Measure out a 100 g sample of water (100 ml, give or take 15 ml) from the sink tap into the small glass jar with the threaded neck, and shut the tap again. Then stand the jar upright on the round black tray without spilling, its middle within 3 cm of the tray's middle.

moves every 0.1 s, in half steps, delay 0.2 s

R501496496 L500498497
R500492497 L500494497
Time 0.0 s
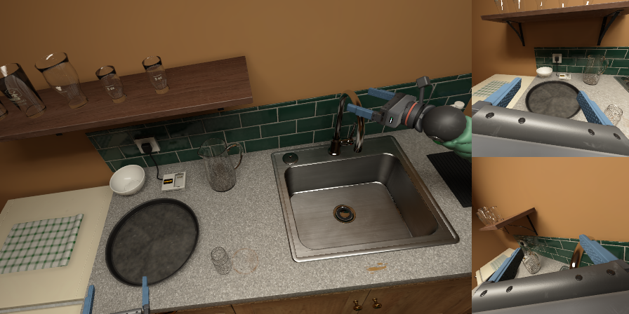C547 R570638425429507570570514570110e707712375 L404672315473515595594526523110e450756182

R500482497e499480504 L500482497e500486506
R501468496e500466503 L501468496e501470504
R501456496e500454503 L500456494e500460503
R501446496e500446508 L500448494e496454507
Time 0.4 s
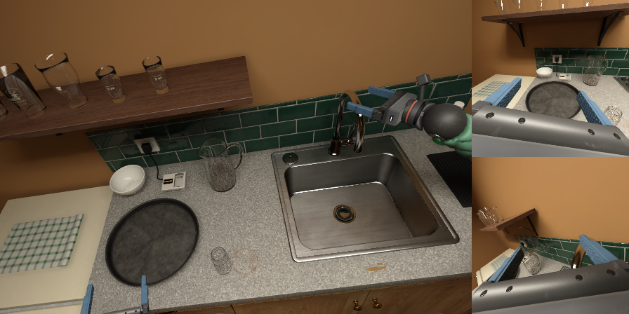C547 R570634426429507570570514570110e707709375 L404668315473515595594526523110e450752183

R501446496e500444508 L500448497e494454508
R500454497e500450506 L500454497e499458507
R500458497e500456503 L500458497e500460506
R501452496e499450504 L500454497e500456506
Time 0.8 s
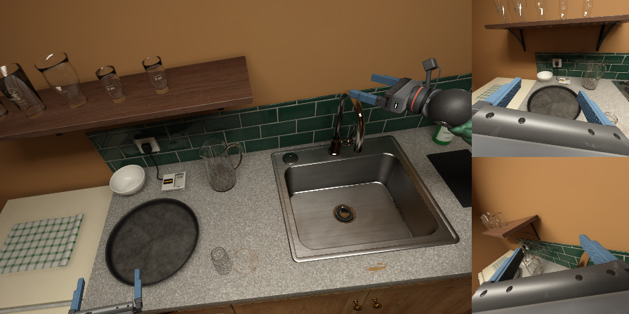C547 R570623426429507570570514570110e707698375 L404657314473515595594526523110e450743183

R500454494e500452503 L501456496e501458504
R500454494e500452503 L501454496e501458504
R501454496e500452503 L500454497e500458506
R501452496e500450503 L500454497e499456507
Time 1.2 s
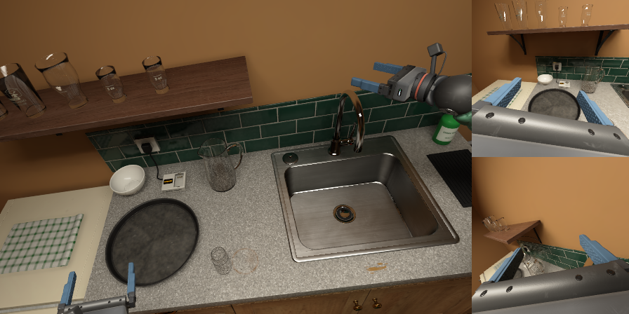C547 R570613425429507570570514570110e707689375 L405648315473515595594526523110e450734183

R500456497e500452503 L500458497e501458504
R500464497e500460497 L500464494e506462500
R501478496e500474497 L500480494e506476500
hold
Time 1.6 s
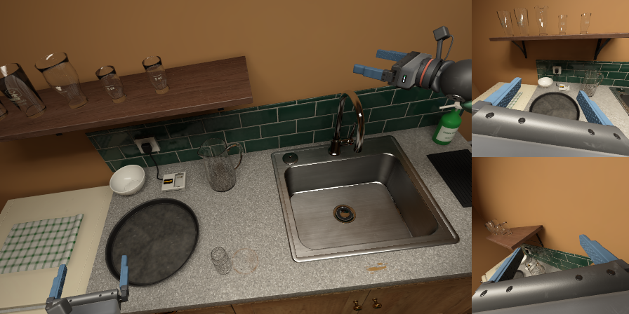C547 R570606426429507570570514570110e707680375 L404640314473515595594526523110e450724183

L500498497
hold
hold
hold
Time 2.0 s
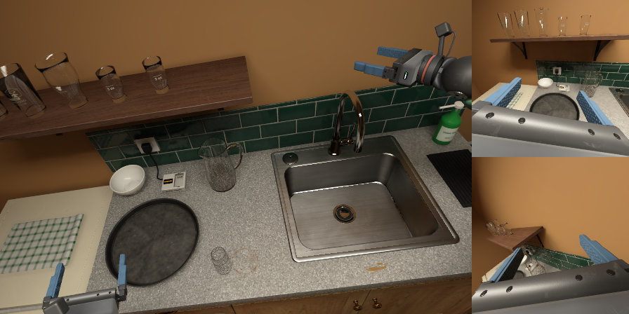C547 R570605426429507570570514570110e707680374 L404640315473515595594526523110e450723182

L511510497
L521524499500502497500
L537544500499502493500
L548560503499502493500
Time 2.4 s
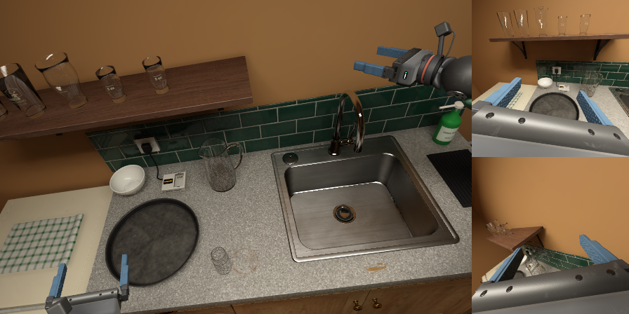C547 R570605426429507570570514570110e707680374 L407643315474515595594525522110e453725182

L557574506499504490500
L562576506499504490500
L564580505499504490500
L562582506499504490500
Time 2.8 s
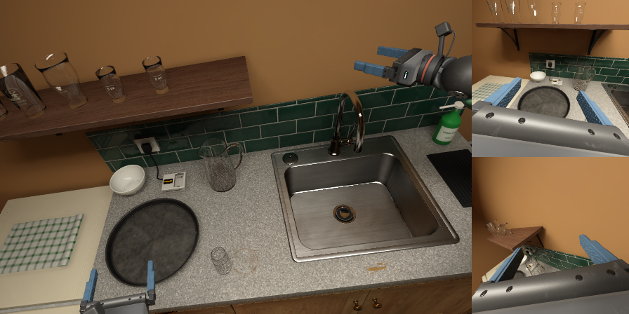C547 R570605426429507570570514570110e707680375 L418658317477518596596519520110e464734178

L562580506499504490500
L562582506496504490500
L564582505496504490500
L562578506499504490500
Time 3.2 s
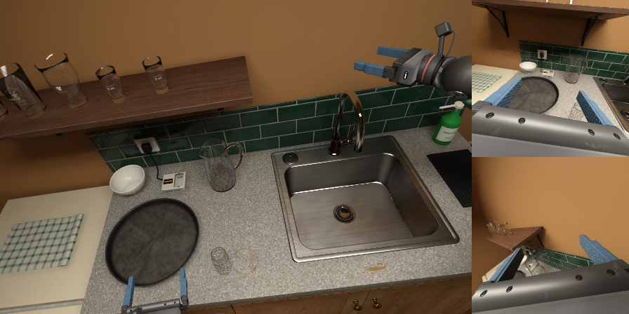C547 R570605426429507570570514570110e707679375 L434679319481522596598511516110e478743174

L562580506499504490500
L562580506499504490500
L562580509499504490500
L558580513499504490500
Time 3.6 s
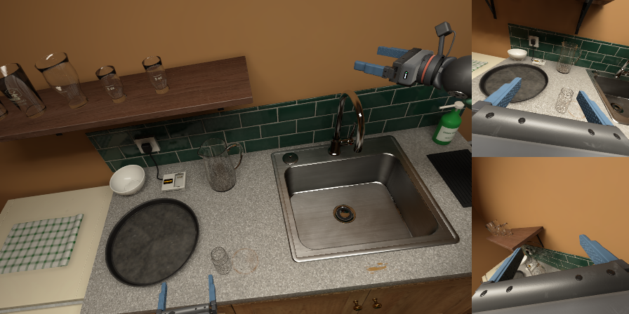C547 R570605426429507570570514570110e707679375 L446694321485524596599505514110e493749170

L551582526499502493500
L541580539499502496500
L526574550
L514562554
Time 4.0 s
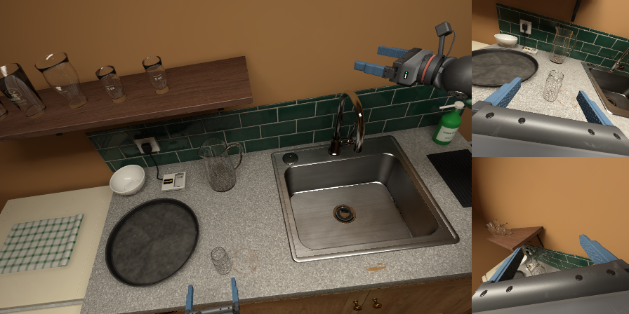C547 R570605425429507570570514570110e707679375 L457712327488525596599500512110e505754169

L504540544
L500524531
R500496494 L500508514
hold
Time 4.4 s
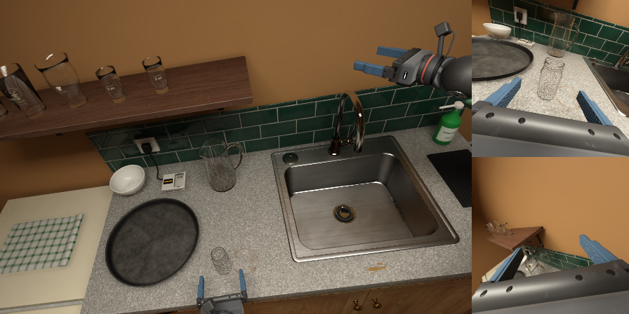C547 R570605426429507570570514570110e707679375 L458722338489526596599500512110e508756176

hold
hold
hold
L499496496
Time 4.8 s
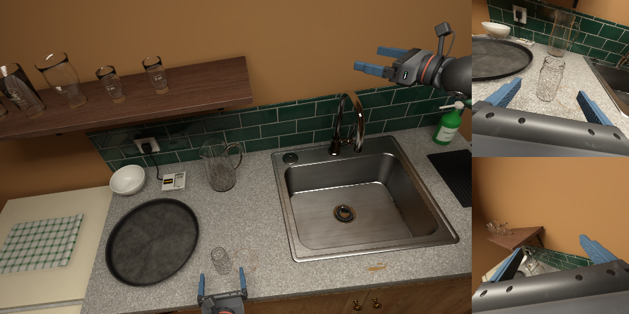C547 R570605425429507570570514570110e707679375 L458723338489526596599500512110e508756177

L500494494
hold
hold
hold
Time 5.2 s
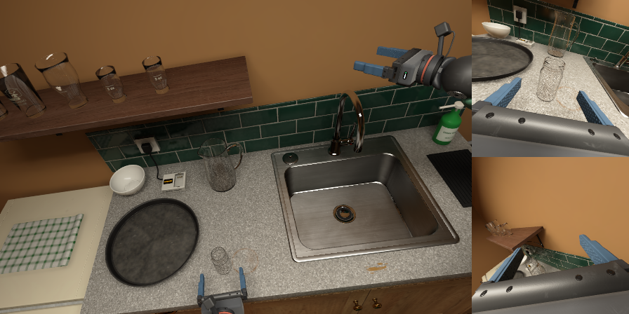C547 R570605426429507570570514570110e707679375 L458723338489526596599500512110e508756177

L498502513
L495506530
L494510545
L491512551
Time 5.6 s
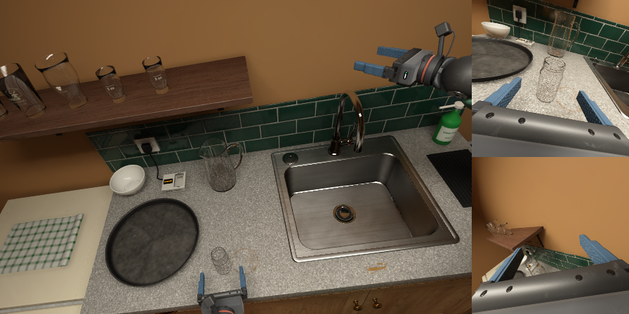C547 R570605426429507570570514570110e707679375 L457724342489526596599500512110e508756180

L494510545
L495504532
L497500517
L500498503499500501500
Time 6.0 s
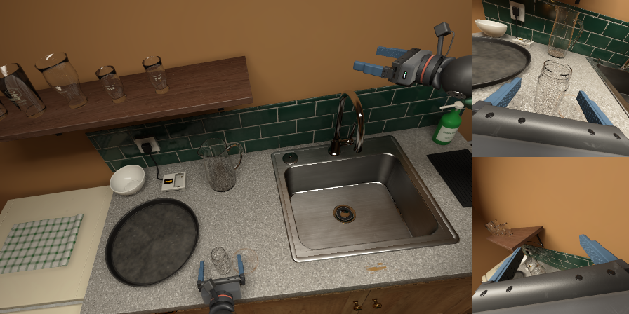C547 R570606426429507570570514570110e707679375 L456726351489526596599500512110e507756189

hold
hold
L499498499500500500460
L499498499500500500460
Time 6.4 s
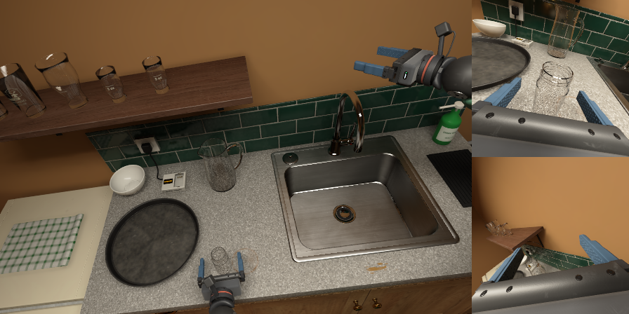C547 R570605425429507570570514570110e707679375 L456726352489526596599500512110e507756190

L500496497501500501460
L500496497503500500460
L500496497501500499463
hold
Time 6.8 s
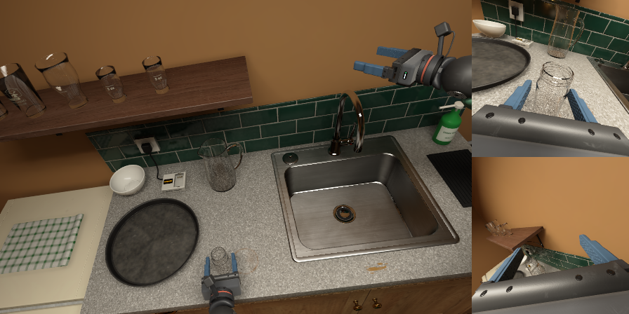C547 R570605426429507570570514570110e707679375 L456726352489526596599500512064e506756190

hold
hold
hold
hold
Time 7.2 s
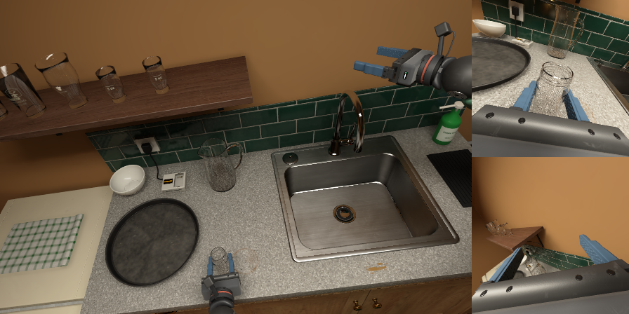C547 R570605426429507570570514570110e707679375 L456726352489526596599500512053e507756190

R506506500497500497460 L500482497
R511520506496500493460 L500464497
R520538514492500489460 L500442497
R524552521487500487460 L504428499
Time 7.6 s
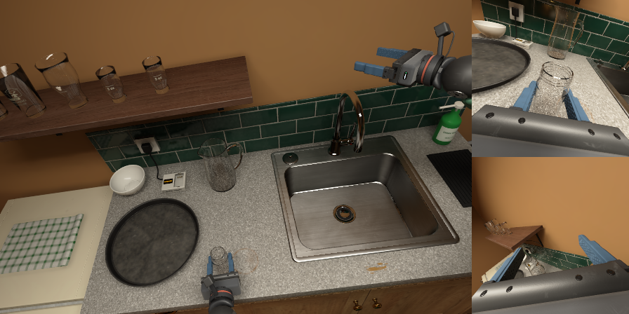C547 R571608427429510570570513570085e708680374 L456723352489526596599500512053e506756191

R529566527483502483466 L517422506
R535574530482502479500 L537430517
R538578533482502479500 L562454535500506500500
R538578533482500479500 L584482546500512500500
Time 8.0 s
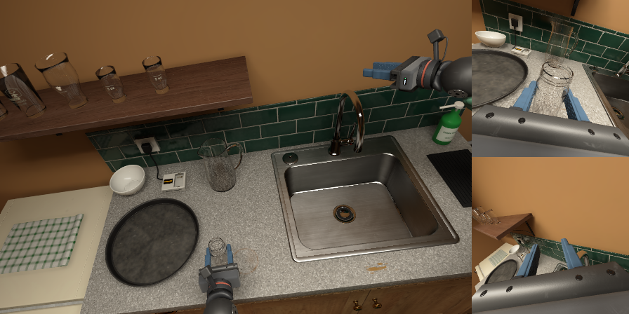C547 R578624434432529568573512568036e712682368 L461707355489526596599500511053e506755199

R536576532480500477500 L593496552501514501500
R535576530482502476500 L596498552501516501500
R535576530483502477500 L594498551500516500500
R535576530482502479500 L594498551501516499500
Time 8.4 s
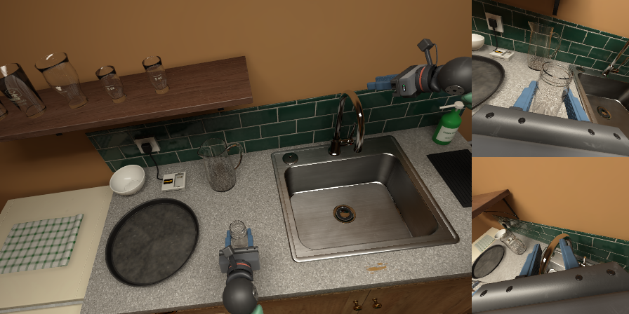C547 R585640441438547563575509566036e716682364 L479706366498526597600501502053e510756208

R538578530480500477500 L598498552500516500500
R538576530480500477500 L597498551500516500500
R538574530482502479500 L597498551500516500500
R538576530482502479500 L596500552500516500500
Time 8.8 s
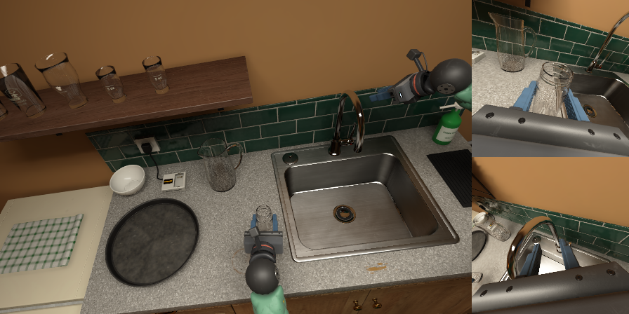C547 R593658449448565556576505565036e719679362 L500707378509526596600501490053e515755218

R536578532480502477500 L596498552500514500500
R531576531482502479500 L594498551501514499500
R521576533486500483500 L596498549501516499500
R511578534490500487500 L597498551500516500500
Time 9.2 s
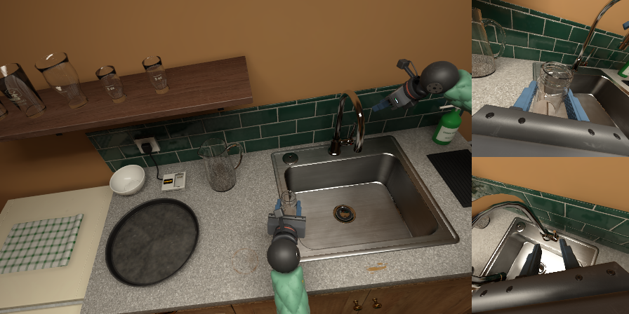C547 R600675457460579546577502564036e720673364 L520707391520526595598500479053e520754228

R490572535494500491500 L597496551500516500500e484476561
R470564532 L593498549500516500500e477474559
R450558529 L593498549500516500500e470468563
R443550525 L596498549500514500500e468464568
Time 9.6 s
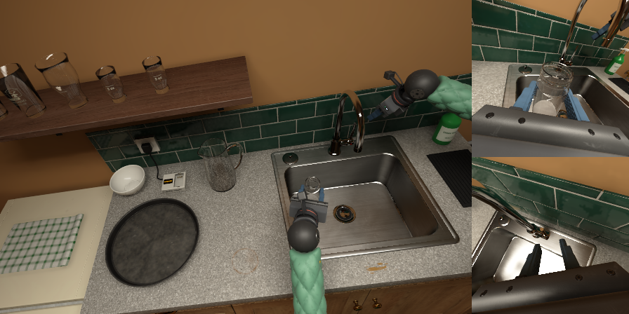C547 R599692465466584542577500564036e718667369 L541708403531526592595500468053e519750239

R450540521 L596498549500514500500e479462570
R464536515 L594498548500516500500e474456573
R479530510 L589496545500516500500e481456572
R486526508 L579496540500514500500e479454570
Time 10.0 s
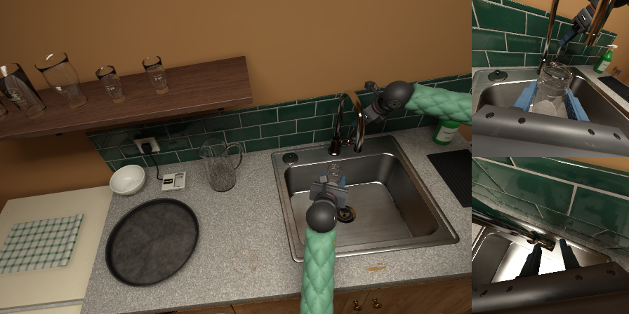C547 R588703471466584542577500563036e713657379 L562708415541526587591500458053e514742252

R490522504e483474522 L561496528501510499500e471456559
R491518503e486476520 L539496517501506499500e478464544
R496510499e490476515 L517496506
Re490484513 L503494500
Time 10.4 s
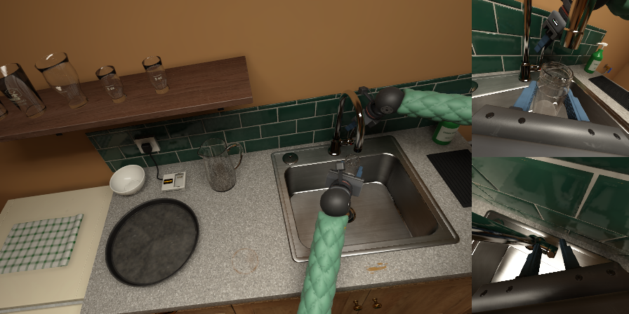C547 R585710473466584542577500564036e711653382 L576709422547526584587500451053e509735263

hold
hold
R504496496500500500464
R504496496
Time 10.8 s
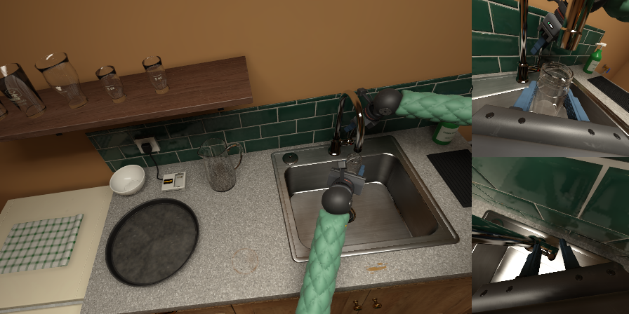C547 R585710473466584542577500564036e711653382 L576708423548526584587500451053e509735263

R503496494
hold
hold
R503494489513500499500
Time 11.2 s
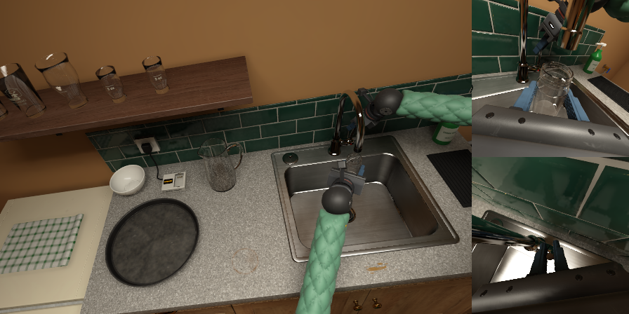C547 R586710473465584541577501563012e711654382 L576709423548526584587500451053e509735263

R503494483524500499500
R503494480530500499500
R503496480528500497500
R502496487518500496500
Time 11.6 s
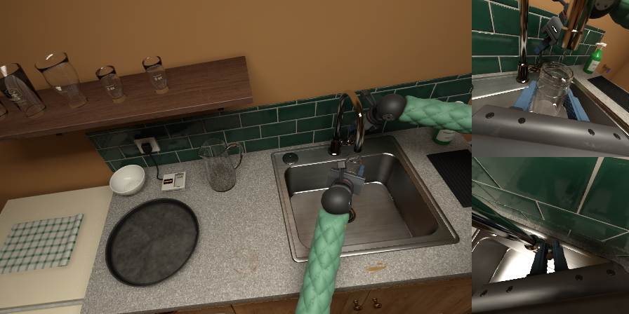C547 R586710471463577552578495563012e714663376 L576709423548526584587500451053e509735263

hold
hold
hold
hold
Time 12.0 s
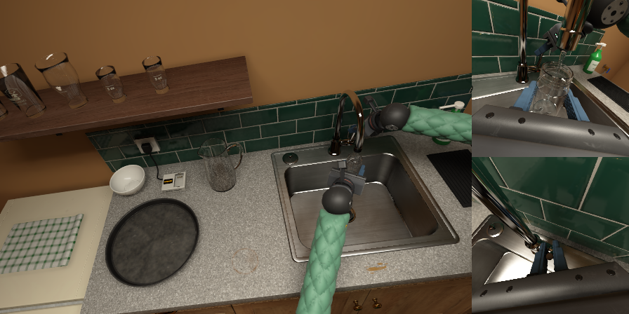C547 R586710469462573557578491562012e715666373 L576709423548526584587500451053e509735263

R503496497
hold
hold
hold
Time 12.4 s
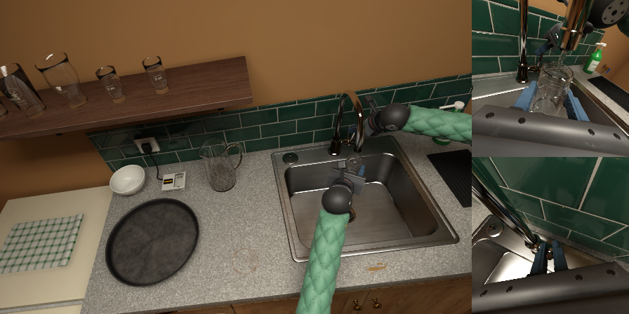C547 R586710469462573557578491563012e716666373 L576709423548526584587500451053e509735263

hold
hold
hold
hold
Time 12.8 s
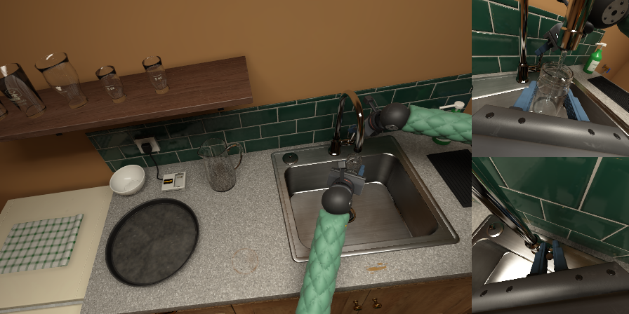C547 R586710469462573557578491563012e716666373 L576709423548526584587500451053e509735263

hold
hold
hold
hold
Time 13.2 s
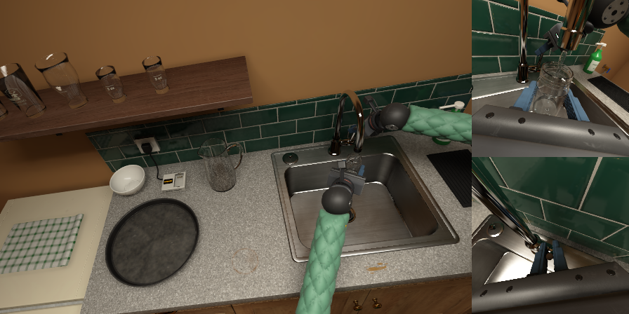C547 R586710469462573557578491563012e716666373 L576709423548526584587500451053e509735263

hold
hold
hold
hold
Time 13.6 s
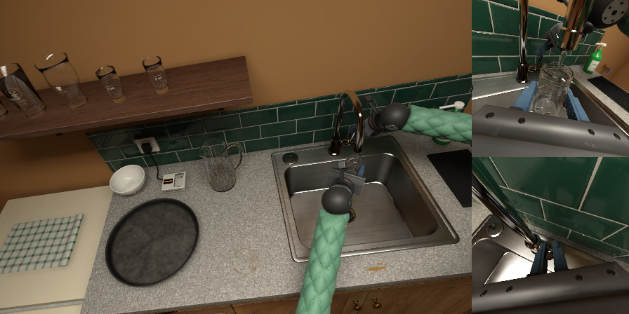C547 R586710469462573557578491563012e716666373 L576709423548526584587500451053e509735263

hold
hold
hold
hold
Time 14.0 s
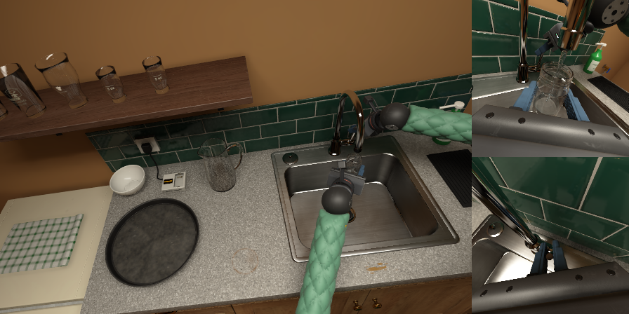C547 R586710469462573557577491563012e715666373 L576709423548526584587500451053e509735263

hold
hold
hold
hold
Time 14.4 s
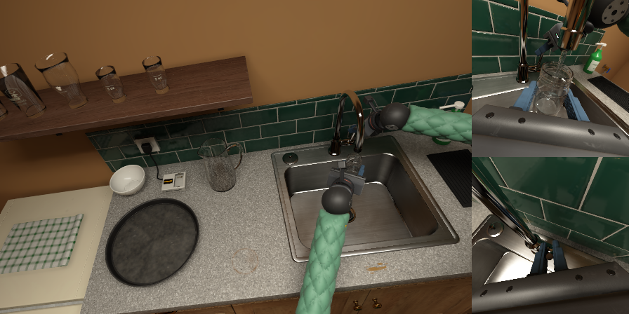C547 R586710469462573557577491563012e715666373 L576709423548526584587500451053e509735263

hold
hold
hold
hold
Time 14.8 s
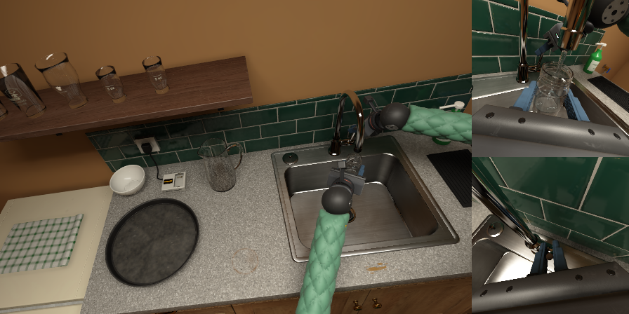C547 R586710469462573557577491563012e715666373 L576709423548526584587500451053e509735263

hold
hold
hold
hold
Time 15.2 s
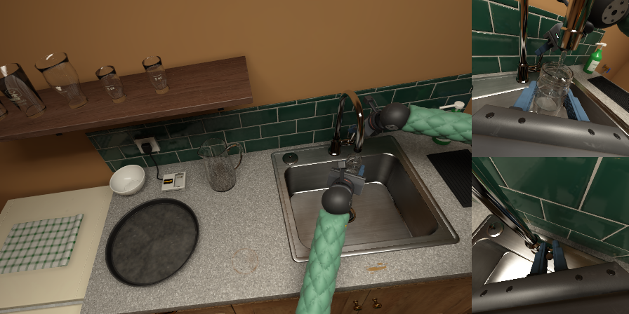C547 R586710469462573557577491563012e715666373 L576709423548526584587500451053e509735263

hold
hold
hold
hold
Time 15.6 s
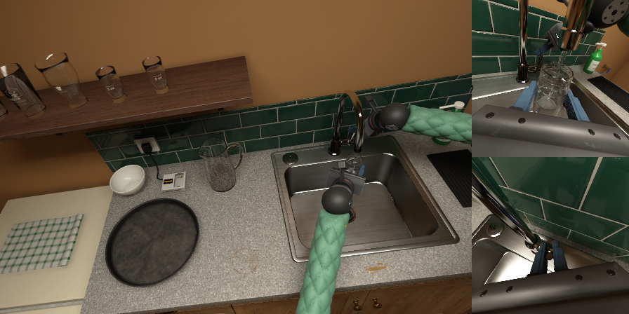C547 R586710469462573557577491563012e715666373 L576709423548526584587500451053e509735263

hold
hold
hold
hold
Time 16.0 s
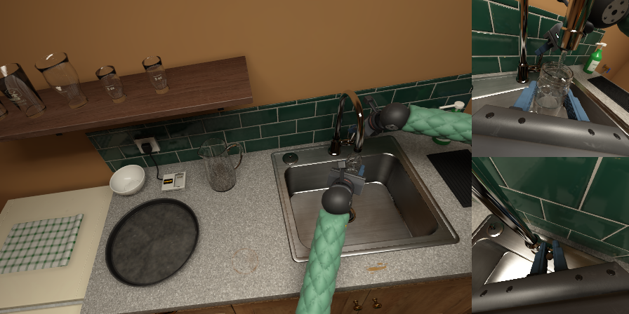C547 R586710469462573557577491563012e715666373 L576709423548526584587500451053e509735263

hold
hold
hold
hold
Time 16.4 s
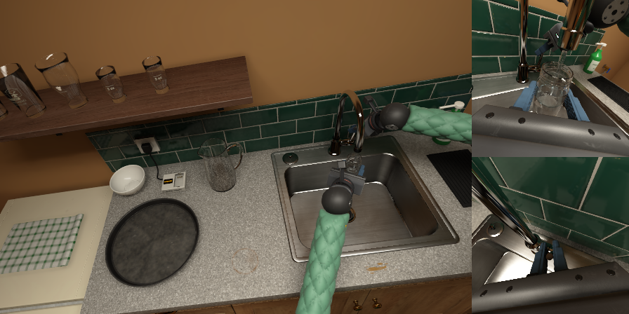C547 R586710469462573557577491563012e715666373 L576709423548526584587500451053e509735263

R501496504493500493500
R503496509483500494500
R501498516476500493500
R501498518473502493500
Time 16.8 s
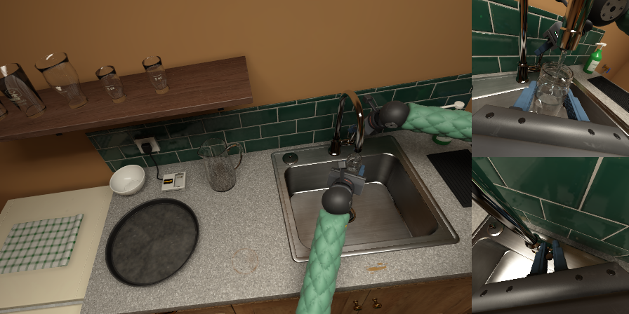C547 R586710470463578549577497564011e714662376 L576709423548526584587500451053e509735263

R501498516479502493500
R503498511489502494500
hold
L501494496
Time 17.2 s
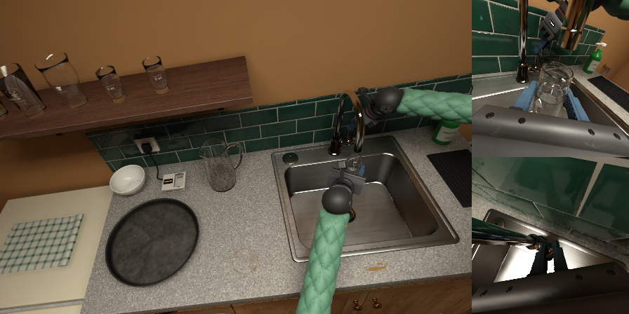C547 R586710473464586536577505563011e711650383 L576709423548526584587500451053e509734264

R503496503
R503496503503500497500
hold
hold
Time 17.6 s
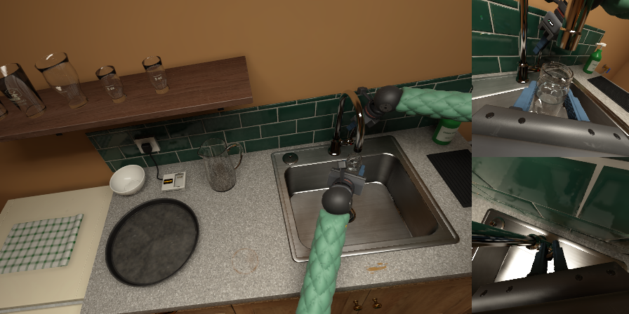C547 R586710473465586536577505563011e710650383 L576709423548526584587500451053e509734264

R501496504503500497529 L486496494500498500500
L468496490500496500500
L448496487500494500500
L431496484500490500500
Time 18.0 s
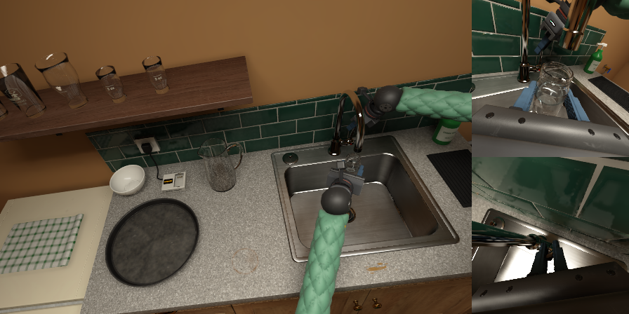C547 R586710473465586536577505563011e710650383 L573708422546526585588500452053e508735262

L413496479501488501500
L398496473501486501500
L393494470501486499500
R503492492 L389496472501484499500
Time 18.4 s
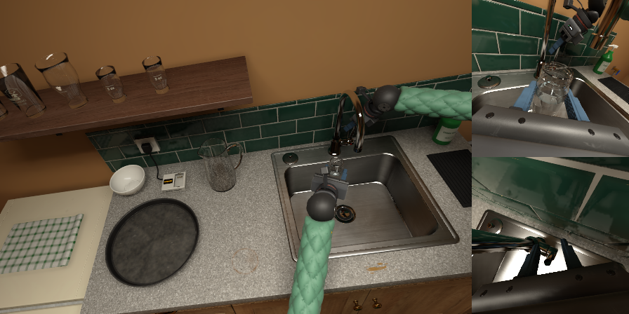C547 R586710474466586537577503563040e710649384 L555709419539526588591501459053e502737255

R506484492 L391496475500486500500
R509472489 L391498478500486500500
R513458482 L391496478500484500500
R520448472 L393498473500484500500e468498473
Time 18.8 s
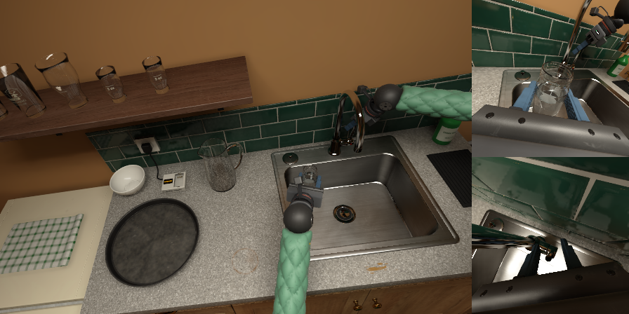C547 R587707473466586538577503563040e711651382 L531709413529526592595500470053e494739246

R532438455 L390496473500484500500e462496473
R543436441 L390494473501484501500
R552444433 L393496473501486501500
R556454429 L394498475501486499500
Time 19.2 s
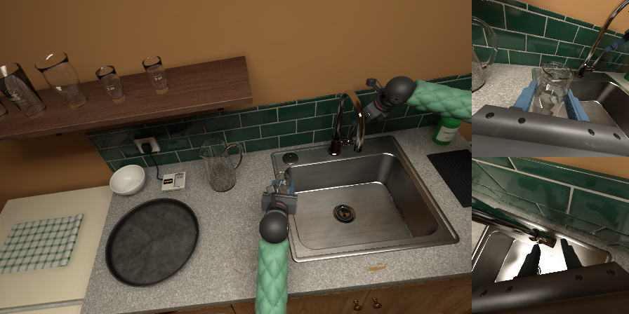C547 R593695465466586538577503563040e716664373 L507709408518526595598500481053e487740237

R553464428 L389498475501484499500
R546472438 L391498475500484500500
R534480455 L389498475500484500500
R523488469 L389496475500484500500
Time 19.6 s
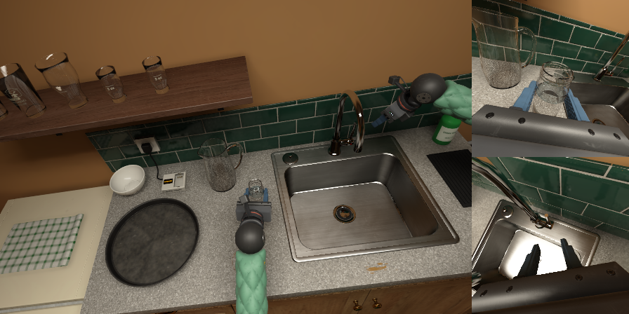C547 R605687451465586538577503563040e722677360 L483709402508526596600500492053e481739231

R509492483 L391498475500486500500e469486486
L387498473500484500500e466484485
L389496472501484501500e470486487
R501496496 L396496473501486501500
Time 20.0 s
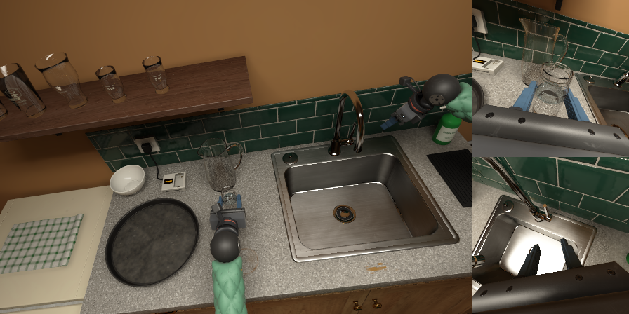C547 R608686447466586537577503563040e723679356 L459709397497526596600500503053e474737225

L393496473500486500500
L391496472500484500500
L393496473500484500500
L393498473500484500500
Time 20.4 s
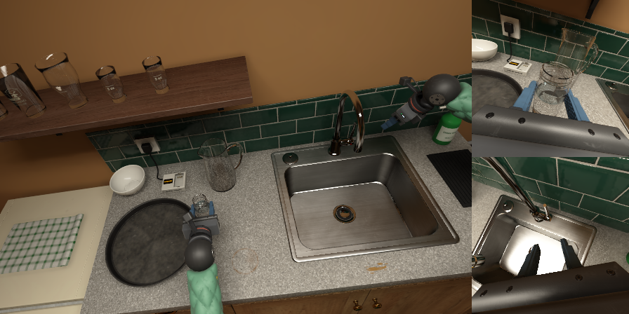C547 R608686447466586537577503563040e724679356 L435710391486526596599500514053e469734221

L389496472500484500500
L393498470500486500500
L394506472501488501500e467474498
L396514473501490501500e465472495
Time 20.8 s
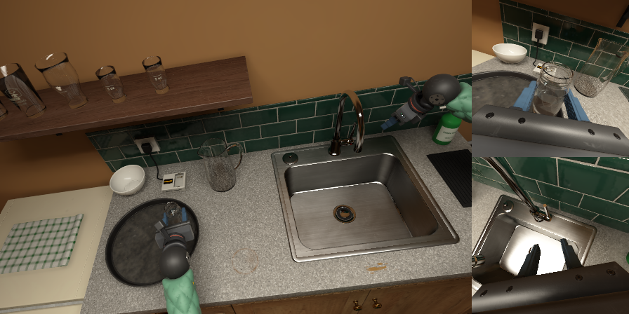C547 R608686447466586537577503563040e723679356 L412710386476527593597500525053e464731219

L413532476500494500500e468474495
L434546481e472478494
L458546485e480486497
L480538491e491492503
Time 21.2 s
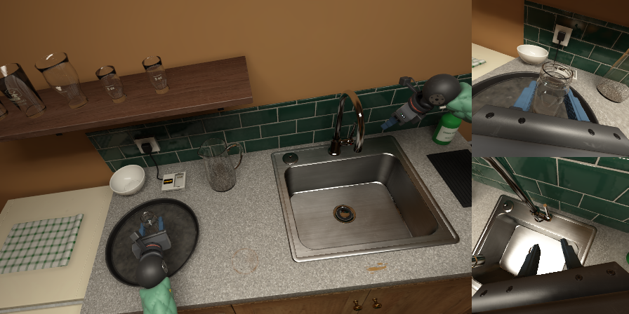C547 R608686447466586537577503563040e724679356 L392718381471526592596500530053e457726216

L492528494e499496507
L494520494e499496507
L499510496e497496508
Le498496510
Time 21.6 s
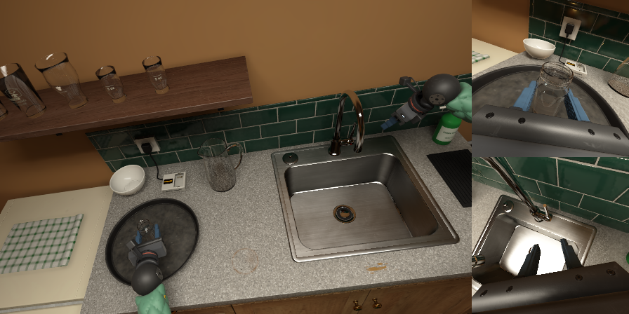C547 R608686447466586537577503563040e724680356 L389725381471526592596500530053e456726215

hold
hold
hold
hold
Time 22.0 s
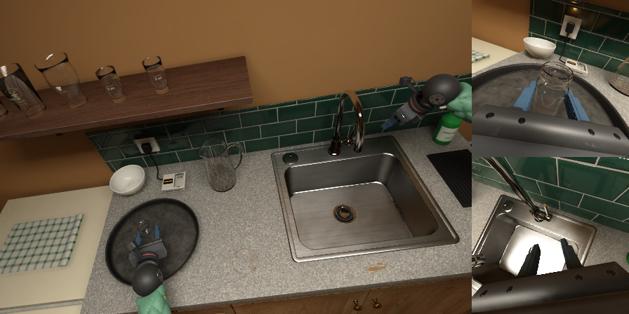C547 R608686447466586537577503563040e723679356 L389725380471526592596500530053e456726215

R500492494
hold
hold
hold
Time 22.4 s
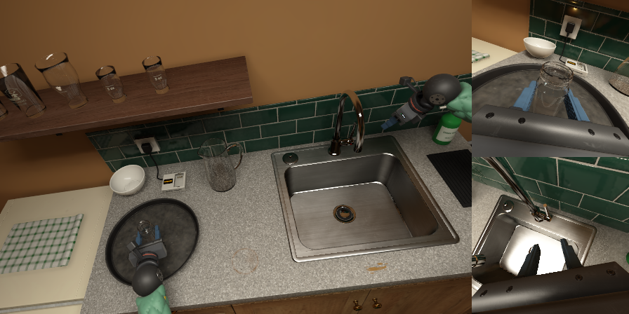C547 R608686447466586537577503563040e723679356 L389725380471526592596500530053e456726215

L500498497500498500535
hold
L500498497500500500500
hold
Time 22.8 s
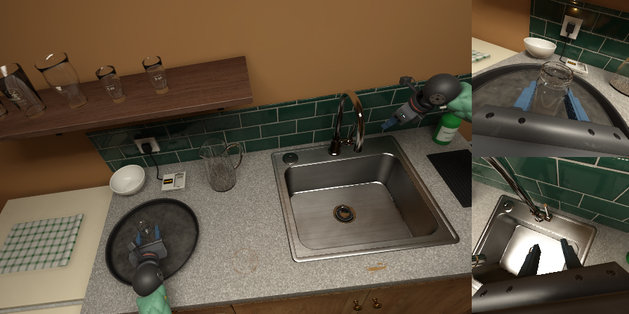C547 R608686447466586537577503563040e723679356 L389726380471526592595500530078e457726215

hold
hold
hold
hold
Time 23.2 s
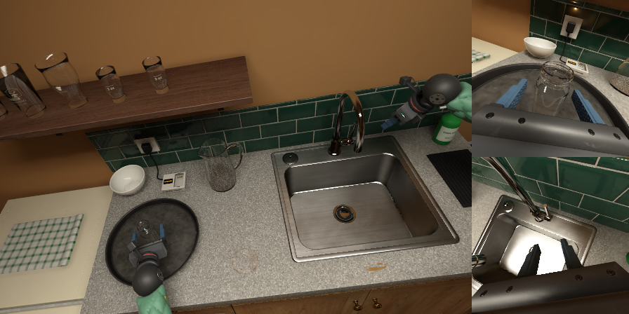C547 R608686447466586537577503563040e724679356 L389726380471526592595500530088e456726215

L503496492
L506494480
L510488462
L518478441
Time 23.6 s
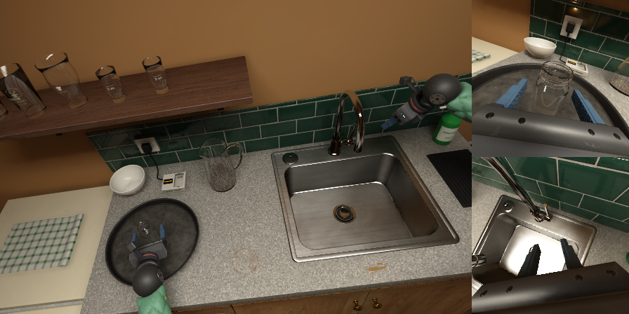C547 R608686447466586537577503563040e723679356 L390725378471526592595500530088e457727213

L525470425e502512439
L525458420
L524450421
L522446428
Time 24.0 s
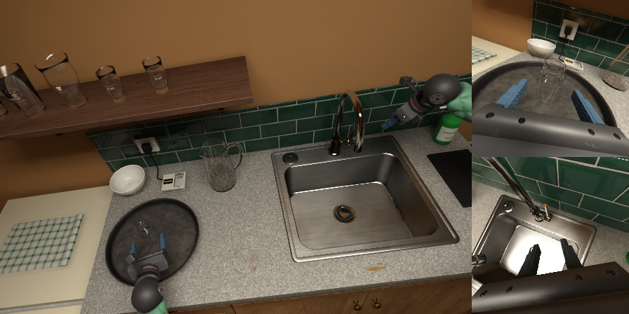C547 R608686447466586537577503563040e724679356 L395718362471526592595500530088e458730199

L516448442
L512458458
L506474475
L503488489
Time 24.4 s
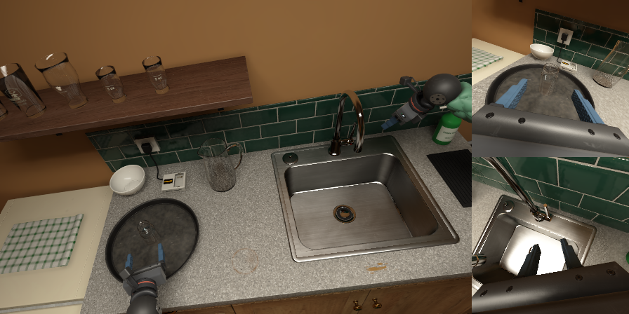C547 R608686447466586537577503563040e723679356 L398709352471526592595500530088e458731188

hold
hold
hold
hold
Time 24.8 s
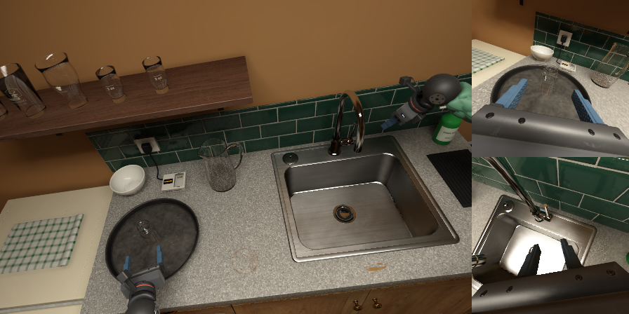C547 R608686447466586537577503563040e723679356 L398708351471526592595500530088e458731187

hold
hold
hold
hold
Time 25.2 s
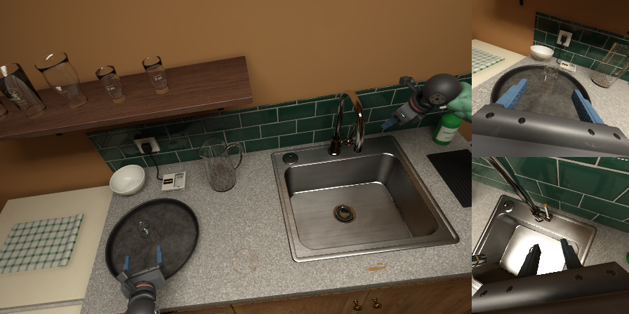C547 R608686447466586537577503563040e723679356 L398708351471526592595500530088e458731187

hold
hold
hold
hold
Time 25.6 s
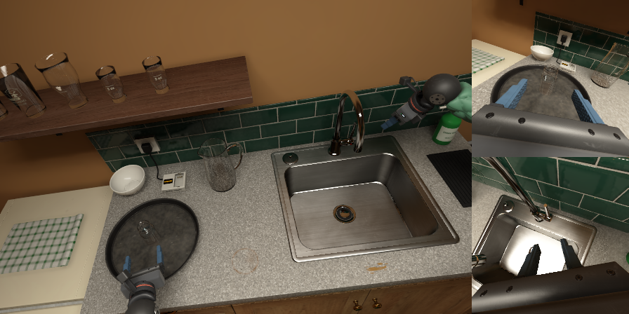C547 R608686447466586537577503563040e723679356 L398708351471526592595500530088e458731187

hold
hold
hold
hold
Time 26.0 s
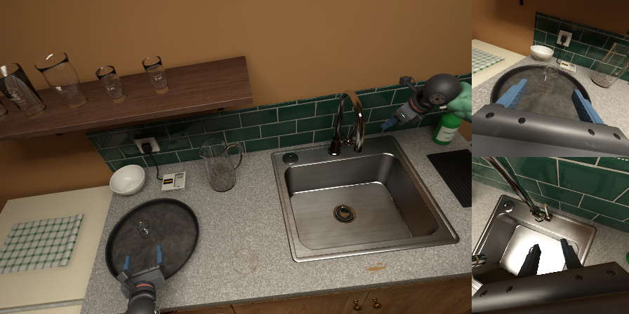C547 R608686447466586537577503563040e723679356 L398708351471526592595500530088e458731187

done
